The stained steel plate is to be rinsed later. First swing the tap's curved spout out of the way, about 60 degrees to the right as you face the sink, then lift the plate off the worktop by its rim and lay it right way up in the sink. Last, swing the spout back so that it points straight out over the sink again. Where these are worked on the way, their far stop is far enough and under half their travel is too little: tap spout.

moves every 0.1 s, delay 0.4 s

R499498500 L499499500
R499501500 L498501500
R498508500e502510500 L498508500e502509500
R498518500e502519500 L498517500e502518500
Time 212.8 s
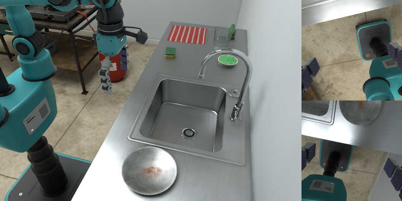C541 R474606397500600500472500404116e369551416 L460599496500600500472500404116e354543509

R498526500e502527500 L499526500e502526500
R499529500e502530500 L499529500e502529500
R499526500e503530499 L499526500e502529500
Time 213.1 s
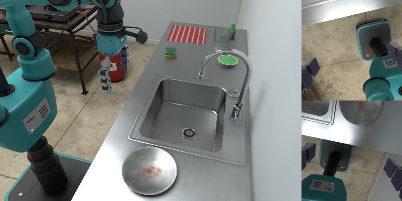C541 R474606397500600500472500404116e369552416 L460599496500600500472500404116e354543509

R499519500e503525499 L499519500e502524500
L498509500
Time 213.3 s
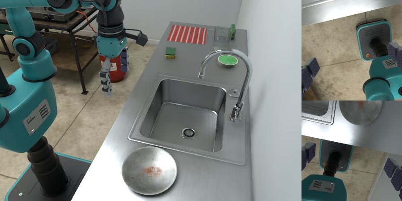C541 R474609397500600500472500404116e369555416 L460602496500600500472500404116e354547509

hold
hold
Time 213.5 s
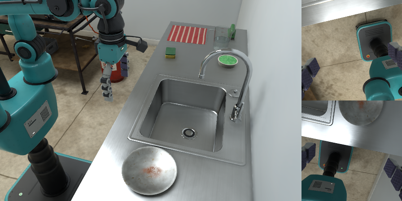C541 R474614397500600500472500404116e369560416 L460608496500600500472500404116e354552509

hold
hold
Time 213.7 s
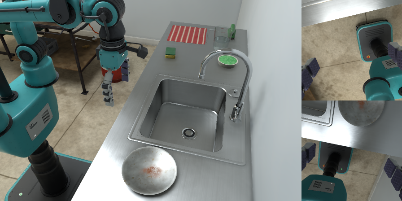C541 R474618397500600500472500404116e369564416 L460611496500600500472500404116e354555509

R499505496500497499460 L513503497497503496460
R499511492500494499460 L528508495494505491460
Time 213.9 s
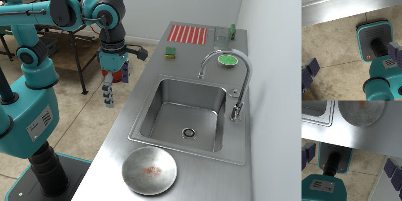C541 R474618397500600500472500404116e369564416 L460611496500600500472500404116e354555509

R500519487501489498460 L546513492491508486460
R501525484501487498460 L556517491489510483460
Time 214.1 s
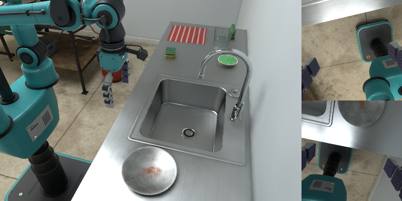C541 R474618397500600500472500404116e369564416 L460611496500600500472500404116e354555509

R501528482501484497474 L562518490488511481460
R501530481501484497500 L564518490488512480467
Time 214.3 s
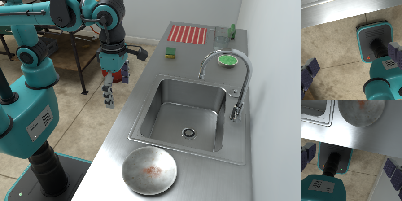C541 R474619397500600500475500403101e369564416 L463612496503600497470498405114e355555509

R500530480501483497500 L564518491487512479500
R500531480501483497500 L564518490487512479500
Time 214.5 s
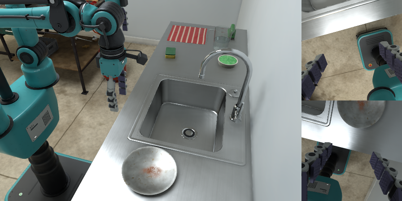C541 R475623394501600501481501402060e369564415 L472615494511599492465496406075e358555508

R501531480501483497500 L564518490487512479500
R501531480501483497500 L564518490487512479500
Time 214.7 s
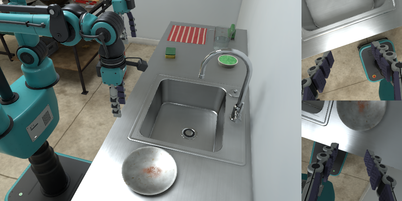C541 R475628391503600502490502400050e368564414 L482618492520597484459493409048e362555508

R501530480501484498500 L564517490487512479500
R501530480501484498500 L564517490487512479500
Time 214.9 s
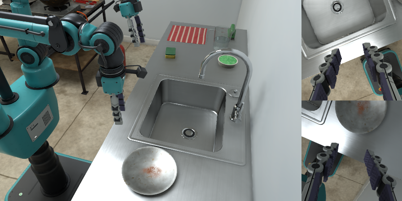C541 R475633388504600503500503400050e368564413 L492621491529593475452492413042e367556508

R501530480501484497500 L564517490487512479500
R501531480501483497500 L564518490487512480500
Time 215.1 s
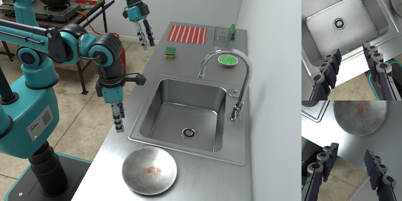C541 R475639385506600504509503400050e369564412 L503625489536587466445491417042e373557509

R501531480501483497500 L564518490487511480500
R501531480501483497500 L563518489488511480500
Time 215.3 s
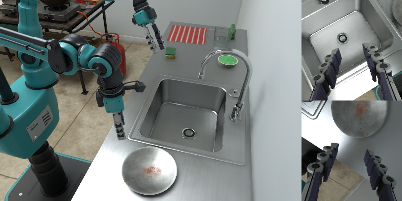C541 R476644382506600505518504402050e370565411 L513628487543580458438492422042e380558509

R501531480501483497500 L561521484489510482500
R500531480501484497500 L557523478491508485500
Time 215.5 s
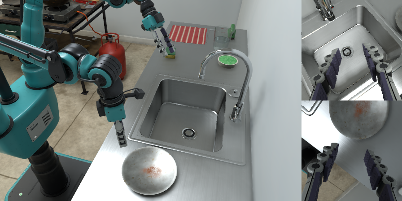C541 R476649378508600506527504404050e372566409 L523631485548572449432493427042e388561511

R500531480501484497500 L549526470494505490500
R500531480501484497500 L540527464
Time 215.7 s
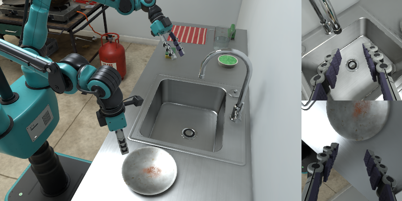C541 R476654375509599508536504407050e373567407 L534634483551562441427495431042e398566512

R500530480501483497500 L525522462499498497500
R500530480501483497500 L512514463500494499500
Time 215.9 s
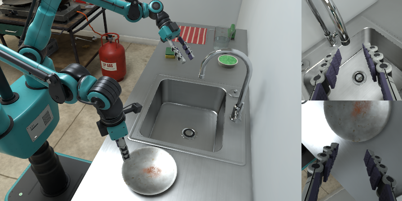C541 R477660372509599509545504411050e375569405 L543638480553554435424498435042e408572513

R500530480501483497500 L499506465500489500500
R500531480501483497500 L493501466500486500500
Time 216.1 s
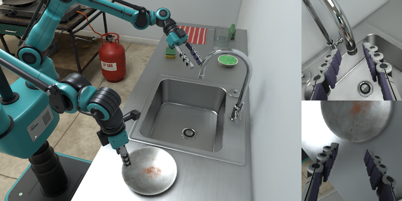C541 R477665369510599511553504415050e377570403 L551642475554551433422500437042e415577512

R500531480500483497500 L492499464500482500500
R501531480500484498500 L494499462500479500500
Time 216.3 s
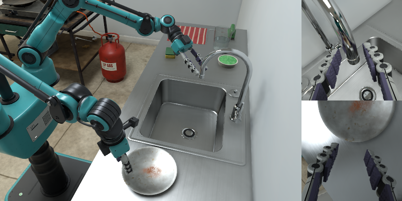C541 R477670366511599512561503421050e379572401 L554646469556550434424500436042e417580510

R501529481501484498500 L497498460500477500500
R501527482501485498500 L500498459500476500500
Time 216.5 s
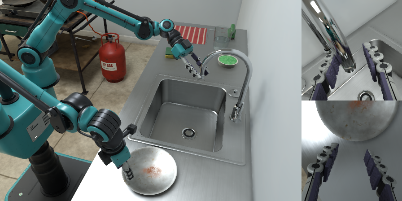C541 R477675363511598514568503427050e381575398 L553646464560550438428500430042e415578507

R500522485501488498500 L503497459500476500500
R500517489500491498500 L506497459500476500500
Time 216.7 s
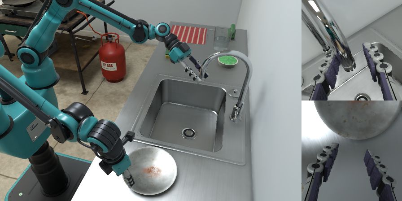C541 R478680360511598515575501433050e384578395 L553647458567550445436500423042e412575503

R499510494500494499500 L508496460500476499500
R499504497 L511496461500476499500
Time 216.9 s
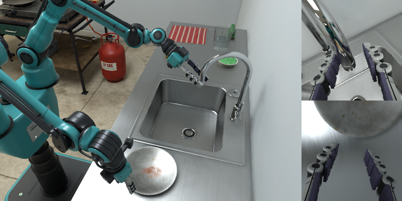C541 R478685356511598517580501440050e386581393 L553647452573550454447500415042e410574499

L514496462499476499500
L517496463499476499500
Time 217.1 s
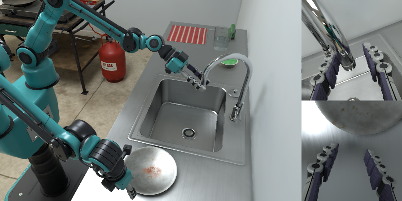C541 R478689354511598518583501445050e388583391 L554647446578551464458500409042e409574494

L519496465499476499500
L521496467500476499500
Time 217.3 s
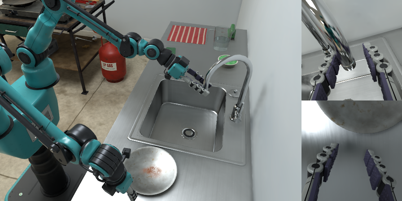C541 R478690354511598518585500447050e388584390 L555647439583551475471501404042e410576489

L520496472500478499500
L517496477500482499500
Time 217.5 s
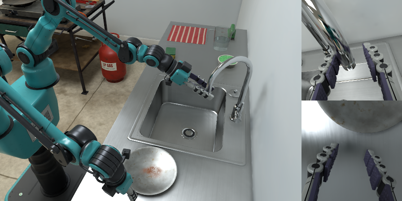C541 R478690353511598518585500447050e388584390 L558647433585550486483500401042e412580483

L510497486500488499500
hold
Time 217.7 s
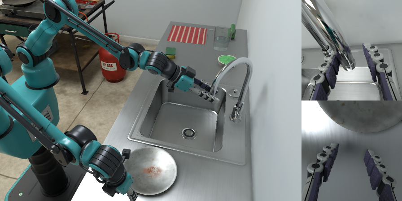C541 R478690353511598518585500447050e388584390 L561647428586550497496500400042e415585478

hold
hold
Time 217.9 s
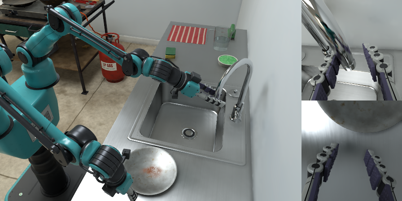C541 R478690353511598518585500447050e388584390 L565647423586550507507500400042e419592472

hold
hold
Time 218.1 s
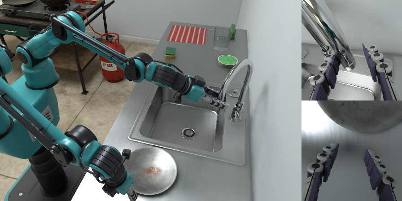C541 R478690353511598518585500447050e388584390 L566647421586550511512501401042e420596470

hold
hold
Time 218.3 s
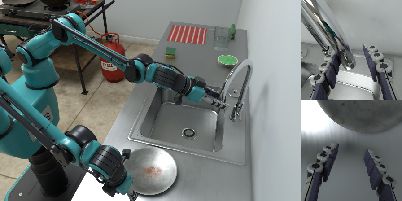C541 R478690353511598518585500447050e388584390 L566646421586550511513500401042e420597469

R499497502 L499497503
R499496502 L499496503
hold
R499497502
hold
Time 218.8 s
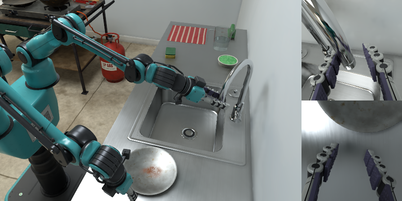C541 R478690353511598518585500447050e388584390 L566646421586550511513500401042e420597469

hold
R503512506 L485491504500500500494
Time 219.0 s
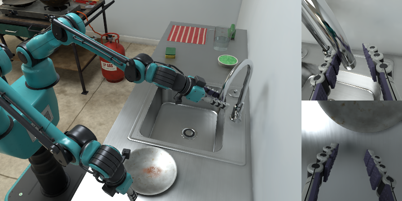C541 R478690353511598518585500447050e388584390 L566646422586550511513500401042e420596470

R507524511 L471485507499500501500
R511527518 L457488509494502503500
R514521525 L452498510488503506500
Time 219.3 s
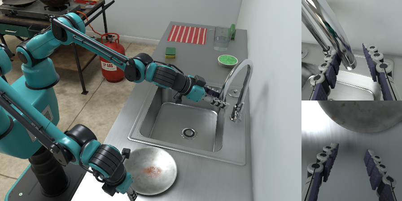C541 R478690354511598518585500447050e388584390 L566646422586550511513500401042e420596470

R518511531 L454513512483505508500
R520504536 L458523513479505510500
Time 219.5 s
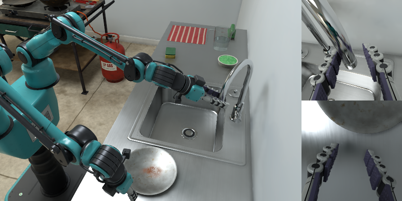C541 R479693355511598518585500447050e390585390 L563644422586550511513500401041e418592471

R522500537 L461529514478506511500
R523499539 L462531514477506512500
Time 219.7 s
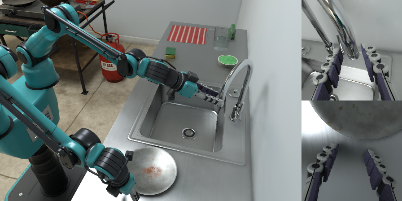C541 R481697358511598518585500447050e392588390 L555643424585552507511496401036e412585474

R523499539 L462531514477507512500
R523498540 L462531515476507512500
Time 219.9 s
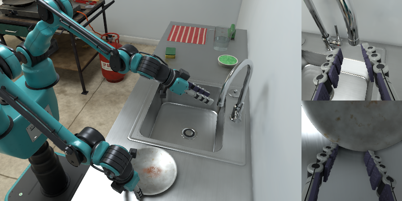C541 R484699363511598518585500447050e394589392 L548646426583556499509486401036e408579478

R522498539 L462531515476507512500
R521498537 L462531515476507512500
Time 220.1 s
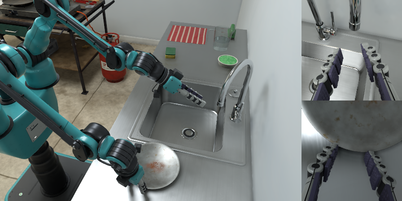C541 R488699368510598518585500447050e396589395 L543652428579561490507475403036e405575482

R517498530 L463530514477507512500
R512497522 L463530514477507512500
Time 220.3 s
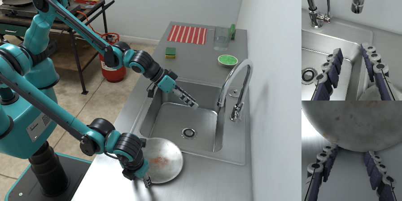C541 R492699375510598518585500447050e397590397 L537657430574563479505463407036e403572485

R500492506 L463530513477507512500
R487485489 L462530513477507512500
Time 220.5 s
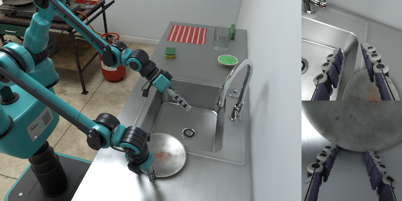C541 R495699381510598518585500447050e399591400 L531662432569565468505452413036e403571488

R470477478 L462529513477507512500
R456471473 L462529513477507512500
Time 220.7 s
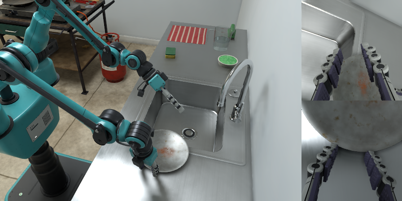C541 R498699385510598518585501447050e400592402 L525667434564564458505442419036e403570491

R447468474 L462529514477507512500
R443467474 L463530514477507512500
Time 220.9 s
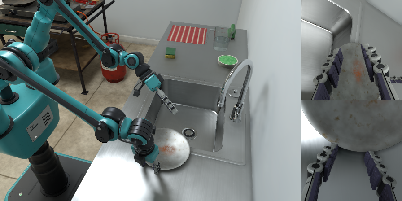C541 R497698385510598518585500447050e399591402 L519672437558562448506432427036e405571493

R443467475 L465532511477507511500
R444468476 L470535505479507510500
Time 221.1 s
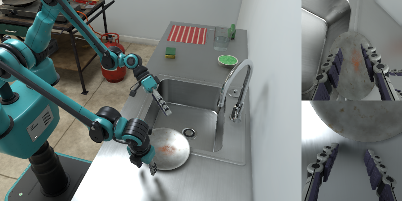C541 R492693380511598518585500447050e395586400 L513677439552559438508424435036e408573496

R451472479 L483537493485505508500
R460477483 L496536482
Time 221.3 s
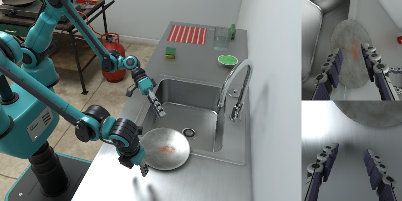C541 R483688376511598518585500447050e388580400 L507682441547553429511417445036e413576498

R475485490 L506531475
L509524475499501501500
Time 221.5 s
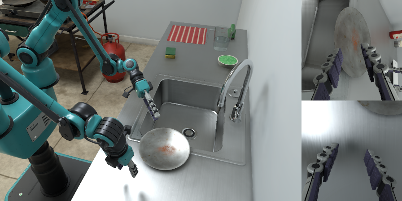C541 R474683372511598518585500447050e381574400 L502688442541547422514412455036e419582500

L507514483
R498498500 L504506491
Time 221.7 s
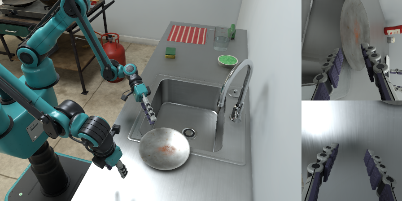C541 R466679369511598518585500447050e376571400 L501694440538543418517410461036e425588499

hold
hold
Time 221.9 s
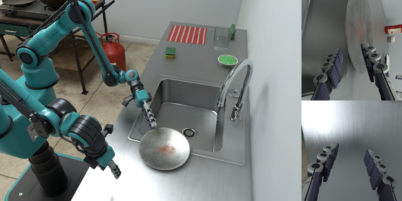C541 R464678368511598518585500447050e374569400 L502698436537542417517409461036e428593497

hold
hold
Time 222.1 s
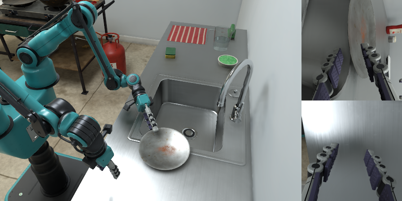C541 R464678368511598518585500447050e374569400 L503700434537542417517409462036e429595496

hold
hold
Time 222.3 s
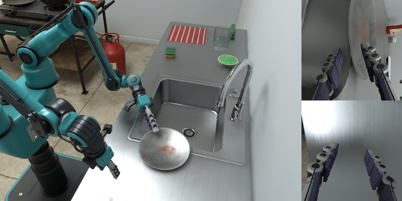C541 R463678368511598518585500447050e374569400 L503700434537542417517409462036e429595495

R499498500 L499498500
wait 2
L499498500500500500464
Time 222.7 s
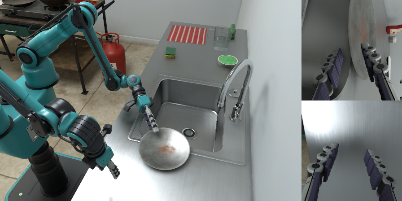C541 R463678368511598518585500447050e374569400 L503700433537542417517409461036e429595495

hold
hold
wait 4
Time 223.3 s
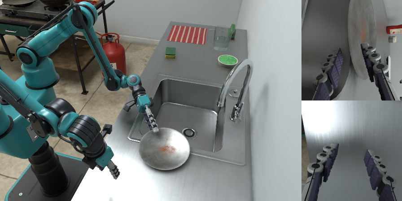C541 R463678368511598518585500447050e374569400 L503700433537542417517409461036e429595495

hold
L499492501
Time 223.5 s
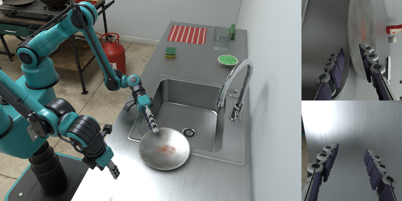C541 R463678368511598518585500447050e374569400 L503700433537542417517409461008e429595495

L499481501
L501469503
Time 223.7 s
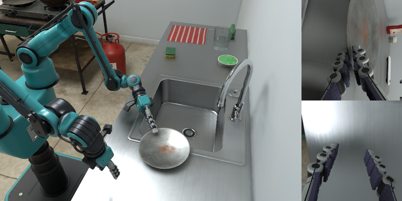C541 R463678368511598518585500447050e374569400 L503700433537543417518410461005e429595495

L503460507
L506458511
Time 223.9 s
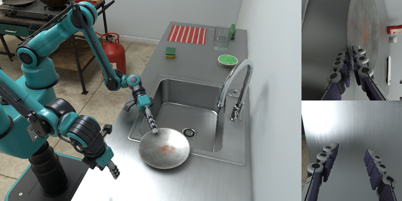C541 R463678368511598518585500447050e374569400 L503700433537543418518410461005e429594495

L509462515
L508471513
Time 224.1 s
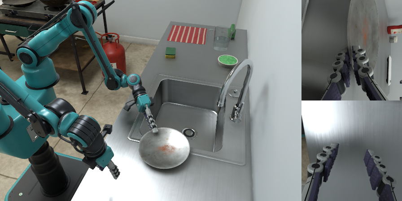C541 R464678368511598518585500447050e374569400 L503698433537544418518410460005e426591496

L505482509
hold
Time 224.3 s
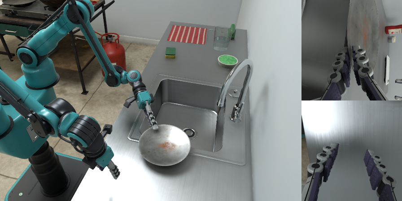C541 R463678368511598518585500447050e374569400 L504692434536544418518410460005e423587497

hold
hold
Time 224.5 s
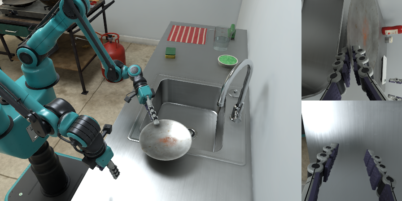C541 R463678368511598518585500447050e374569400 L505686437536544418518410460005e421583499

hold
L509501513
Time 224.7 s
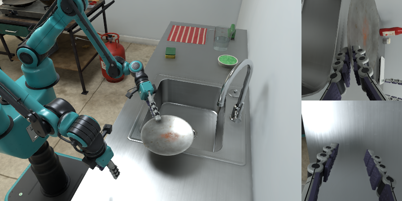C541 R463678368511598518585500447050e374569400 L506684438537544418518410460005e420583499

L520504527500499500500
L533508542501499500500
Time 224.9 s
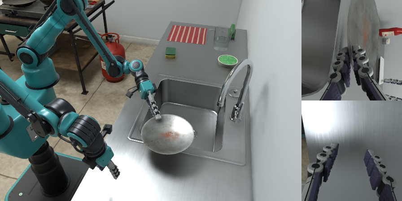C541 R463678368511598518585500447050e374569400 L507683438537543418518410460005e420583499

L540510551502498501500
L543512556502498501500
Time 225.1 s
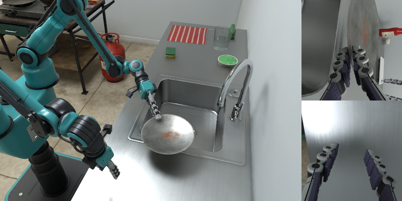C541 R463678368511598518585500447050e374569400 L507683438537543418518410460005e420583500

L544514556502497501500
L543521553503497501500
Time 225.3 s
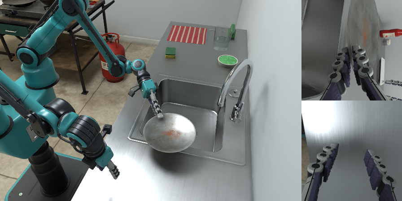C541 R463678368511598518585500447050e374569400 L511685444537544418518410459005e422585502

L541530546505496502500
L535544532507496503500
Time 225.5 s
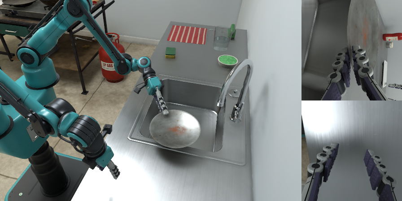C541 R464678368511598518585500447050e374569400 L519687452537546419519411458005e425588506

L527556516508496504500
L519564503508496504500
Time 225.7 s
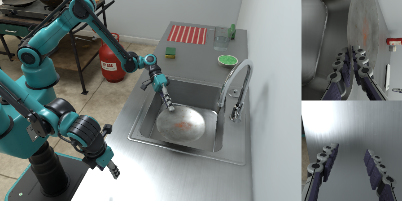C541 R463678368511598518585500447050e374569400 L526690461537548421521412457005e429592510

L514566495507496503500
L509560493505497502500
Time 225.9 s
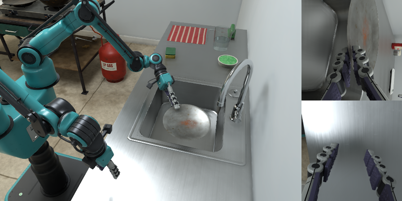C541 R463678368511598518585500447050e374569400 L533696468538552423523415454005e432598512

L505552493504498501500
L500541498505500503500
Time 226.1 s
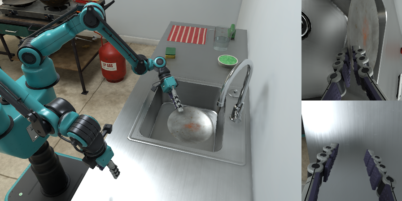C541 R464678368511598518585500447050e374569400 L536707469538557427527418450005e436605512

L498532502507500504500
L496525504509500505500
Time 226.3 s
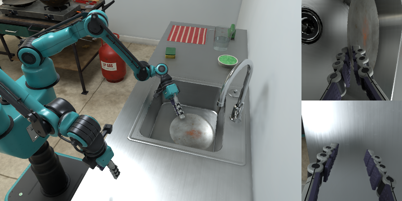C541 R464678368511598518585500447050e374569400 L539718468538560430529420447005e439613511

L496521504509500505500
L497519503509500505500
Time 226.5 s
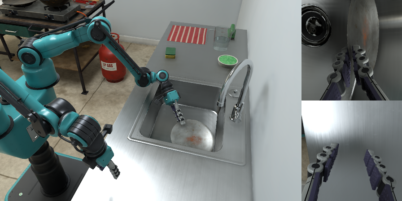C541 R464678368511598518585500447050e373569400 L539726467538562432530422445005e441618510

L498520504511500506500
L499520502512500506500
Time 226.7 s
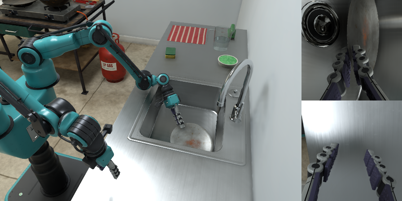C541 R463678368511598518585500447050e373569400 L539731468536567435533426441005e442621509

L499518501511500506500
L499514501
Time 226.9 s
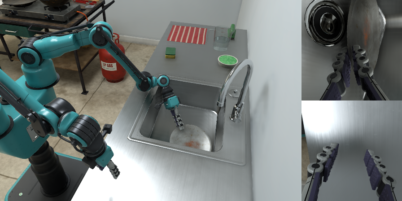C541 R463678368511598518585500447050e374569400 L538734468535570437534428439006e442622508

L499508500507500503500
L499503499
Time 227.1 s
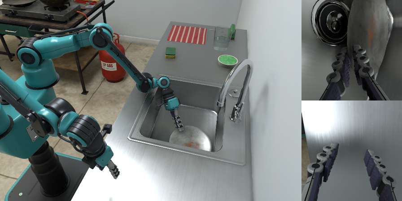C541 R463678368511598518585500447050e374569400 L538737469533573441536432436007e443624507

hold
hold
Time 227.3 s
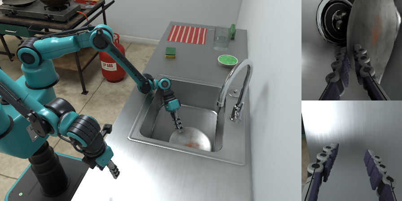C541 R463678368511598518585500447050e374569400 L538739469531576443538435434009e443625507

hold
L499501499505501502526
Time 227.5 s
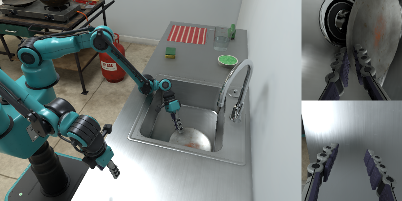C541 R463678368511598518585500447050e374569400 L538740469531577444538436433010e443626506

hold
hold
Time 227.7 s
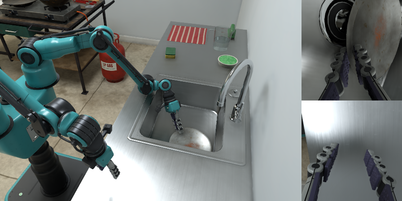C541 R463678368511598518585500447050e374569400 L538740469531577444538436433010e443625506

hold
hold
hold
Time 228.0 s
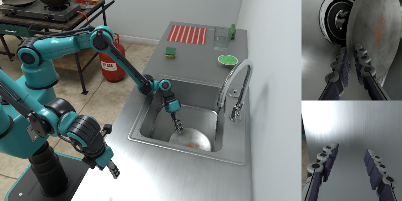C541 R463678368511598518585500447050e374569400 L538740469530578445538437432012e443626506

L498492502501500499500
L495480506501500498500
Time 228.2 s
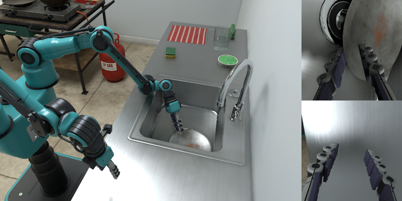C541 R463678368511598518585500447050e374569400 L538741469529579447539439431035e443625505

L496465501504500496500
L502451488509500492500
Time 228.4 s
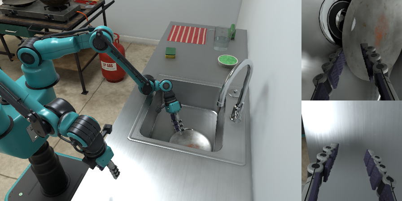C541 R463678368511598518585500447050e374569400 L538741469529580447539440430035e443625505

L508442473513500489500
L512438463515500487500
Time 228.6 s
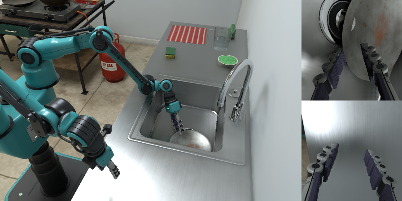C541 R463678368511598518585500447050e374569400 L538740469529580448539440430035e442623505

R499499499 L514436460516500486500
L514435460516500485500
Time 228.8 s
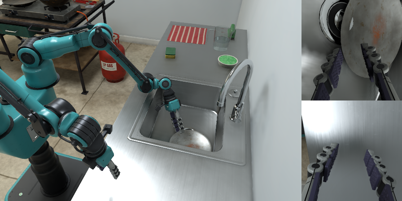C541 R463678368511598518585500447050e374569400 L537735470531580449537441429036e440616504

L513434462516500485500
L511433464516500484500
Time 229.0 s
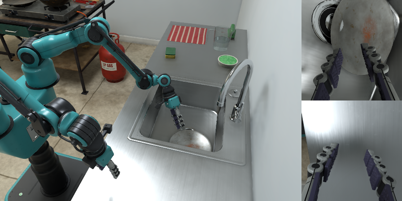C541 R463678368511598518585500447050e374569400 L539726465536582455534444424036e437608500

L511432465517500484500
L510431466517500484500
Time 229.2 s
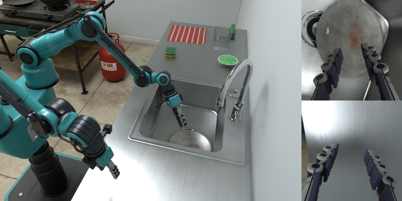C541 R463678368511598518585500447050e374569400 L541716459542583463530449420036e433601495

L509430467517500484500
L508429469517500484500
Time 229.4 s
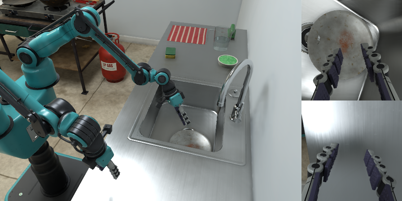C541 R463678368511598518585500447050e374569400 L543706453549582470526454415036e428595490

L507428470517500483500
L506428471517500483500
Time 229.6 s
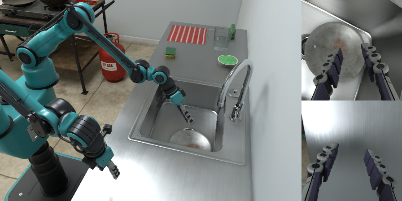C541 R463678368511598518585500447050e374569400 L545695447555580478522460411036e423590487

L506428471517500483500
L506428472517499484500
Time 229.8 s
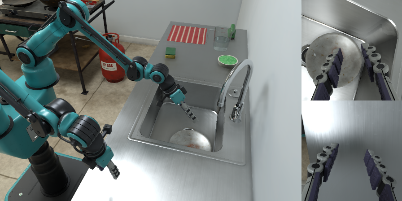C541 R463678368511598518585500447050e374569400 L547684442562577485519467408036e419587484

L509429472517499484500
L514432473518499483500
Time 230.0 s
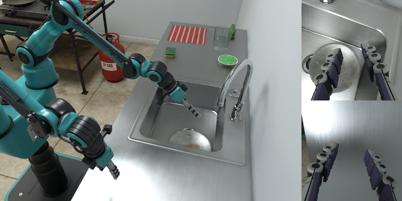C541 R463678368511598518585500447050e374569400 L548673437568573492516474405036e415584481

L524450479515500485500
L537479489510500490500
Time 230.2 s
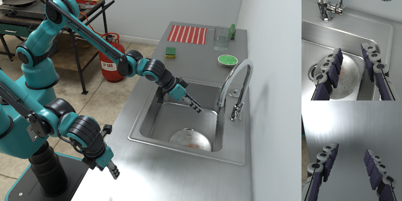C541 R463678368511598518585500447050e374569400 L549662432574567498514482403036e412582478

L541503502505501494500
L535514512502504497500
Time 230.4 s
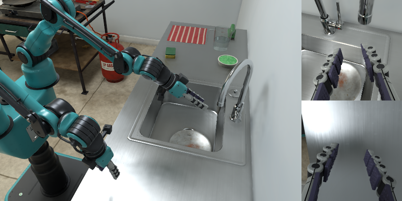C541 R463678368511598518585500447050e374569400 L550651428580560505513490401036e411582476

L519513519501508499500
L502506524500511499500
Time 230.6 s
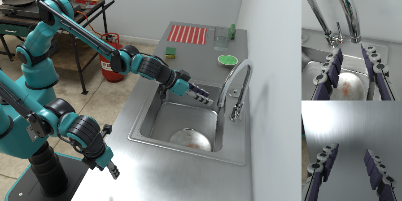C541 R463678367511598518585500447050e374569400 L554642423584553510513498401036e413586473

L490501528500515500500
L485500533500518500500
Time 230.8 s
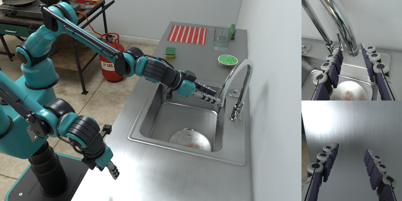C541 R463678367511598518585500447050e374569400 L561643423586551511512500401036e417591472

L484500537500521500500
L484500539500522500500
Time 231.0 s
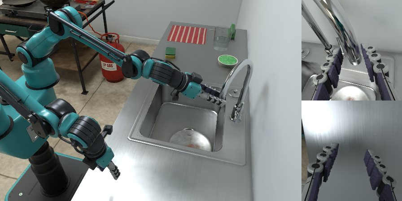C541 R464678367511598518585500447050e373569400 L564646426586550507508500400036e417589474

L486500541500523500500
L488499541500523500500
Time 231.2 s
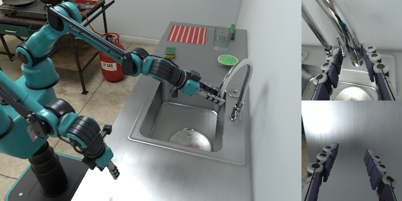C541 R463678367511598518585500447050e373569400 L562646429587550499499500400036e415584479

L490499541500524500500
L493498541500524500500
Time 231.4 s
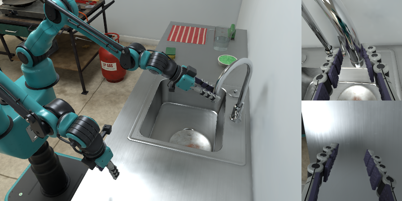C541 R463678367511598518585500447050e374569400 L559646435586550489487500401036e412579484

L496498541500524499500
L499498541500524499500
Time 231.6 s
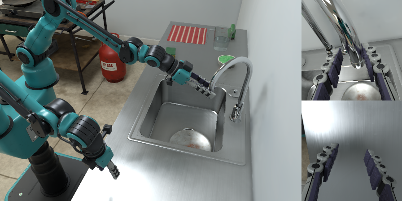C541 R463678368511598518585500447050e374569400 L557646441584550478475500403036e410576490

L501498541500524499500
L503498541499524499500
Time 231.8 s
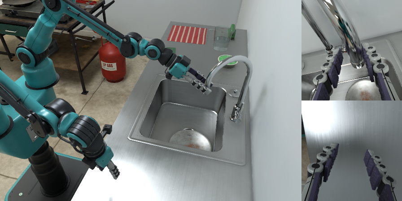C541 R463678368511598518585500447050e374569400 L555647447580551467462500407036e410575495

L505497538499523499500
L505497533499520499500
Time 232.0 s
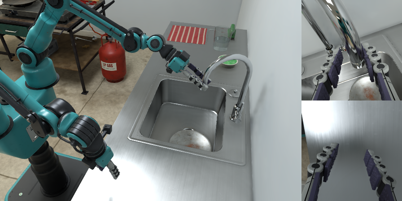C541 R463678368511598518585500447050e374569400 L555646453575551457450500413036e411575499

L504497524500515499500
L502498514
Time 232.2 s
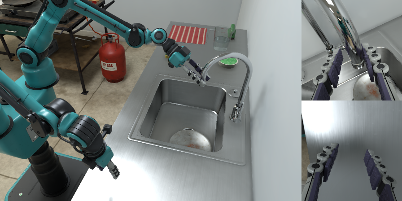C541 R463678368511598518585500447050e374569400 L555646459568551448439500421036e414577504

hold
hold
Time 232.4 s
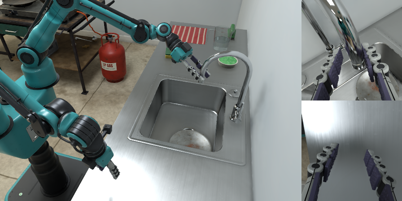C541 R463678368511598518585500447050e374569400 L556646465561550439430500429036e418580508

hold
hold
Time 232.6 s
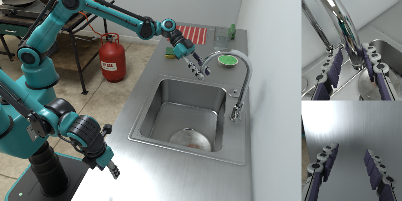C541 R463678368511598518585500447050e374569400 L557646469556550434424500435036e420582510

L490492508500501500540
L481485516500501500540
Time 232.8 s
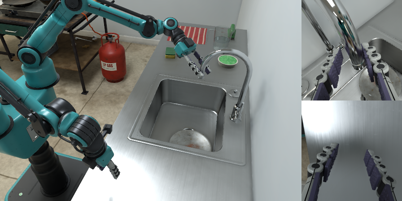C541 R463678368511598518585500447050e374569400 L557646470555550433423500436036e420582510

L471477527500501500540
L466471534500501500540
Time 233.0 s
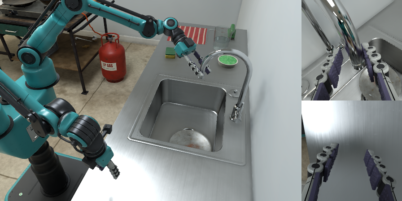C541 R463678368511598518585500447050e374569400 L557646470555550433423500436036e420582510

L465469538500500500524
L467469539
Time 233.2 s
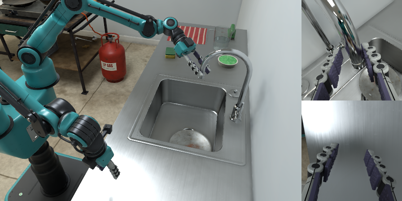C541 R464678368511598518585500447050e374569400 L555645472555550433422500437038e418581511

L471473534
L476478527
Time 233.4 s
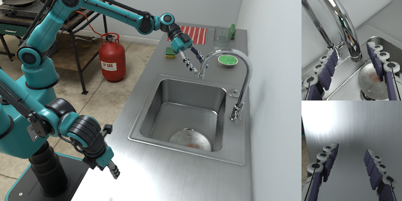C541 R463678368511598518585500447050e374569400 L550641477555550433422500437077e414577513

L484485517
hold
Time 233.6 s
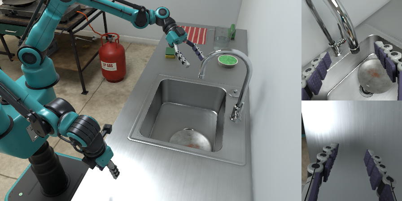C541 R463678368511598518585500447050e374569400 L545636483555550433422500437080e409573514

hold
hold
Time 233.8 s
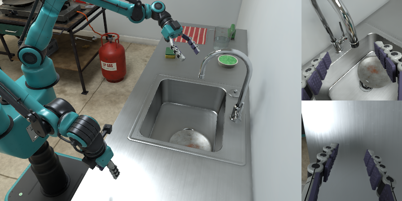C541 R463678368511598518585500447050e374569400 L541632488555550433422500437080e405570516

hold
hold
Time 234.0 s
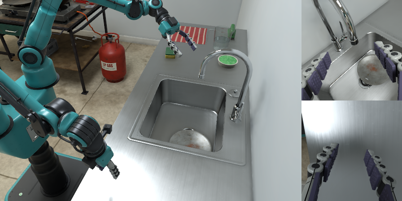C541 R463678368511598518585500447050e374569400 L539631491555550433422500437080e403569516

hold
hold
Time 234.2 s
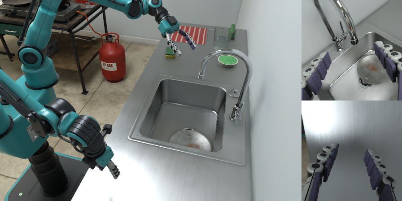C541 R464678368511598518585500447050e374569400 L539631491555550433422500437080e403569516

L498498499
hold
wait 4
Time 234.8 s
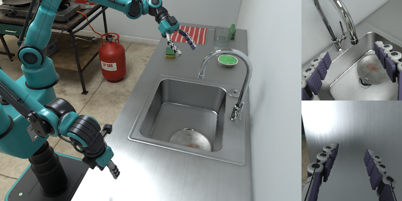C541 R463678368511598518585500447050e374569400 L539631491555550433422500437080e403569516

hold
hold
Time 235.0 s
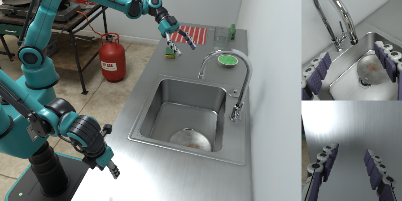C541 R463678368511598518585500447050e374569400 L539631490555550433422500437080e403569516

hold
hold
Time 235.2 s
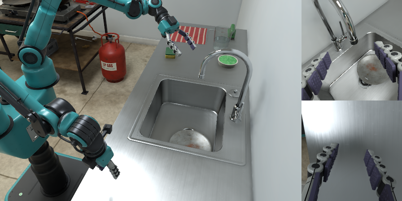C541 R463678368511598518585500447050e374569400 L539631490555550433422500437080e403569516

hold
hold
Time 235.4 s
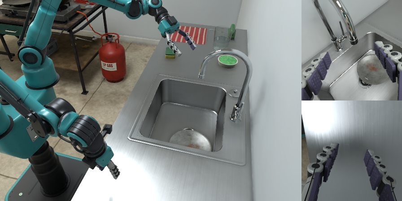C541 R463678368511598518585500447050e374569400 L539631490555550433422500437080e403569516

hold
hold
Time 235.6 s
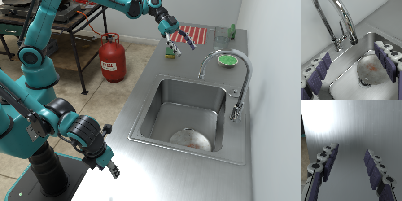C541 R463678368511598518585500447050e374569400 L539631490555550433422500437080e403569516

done
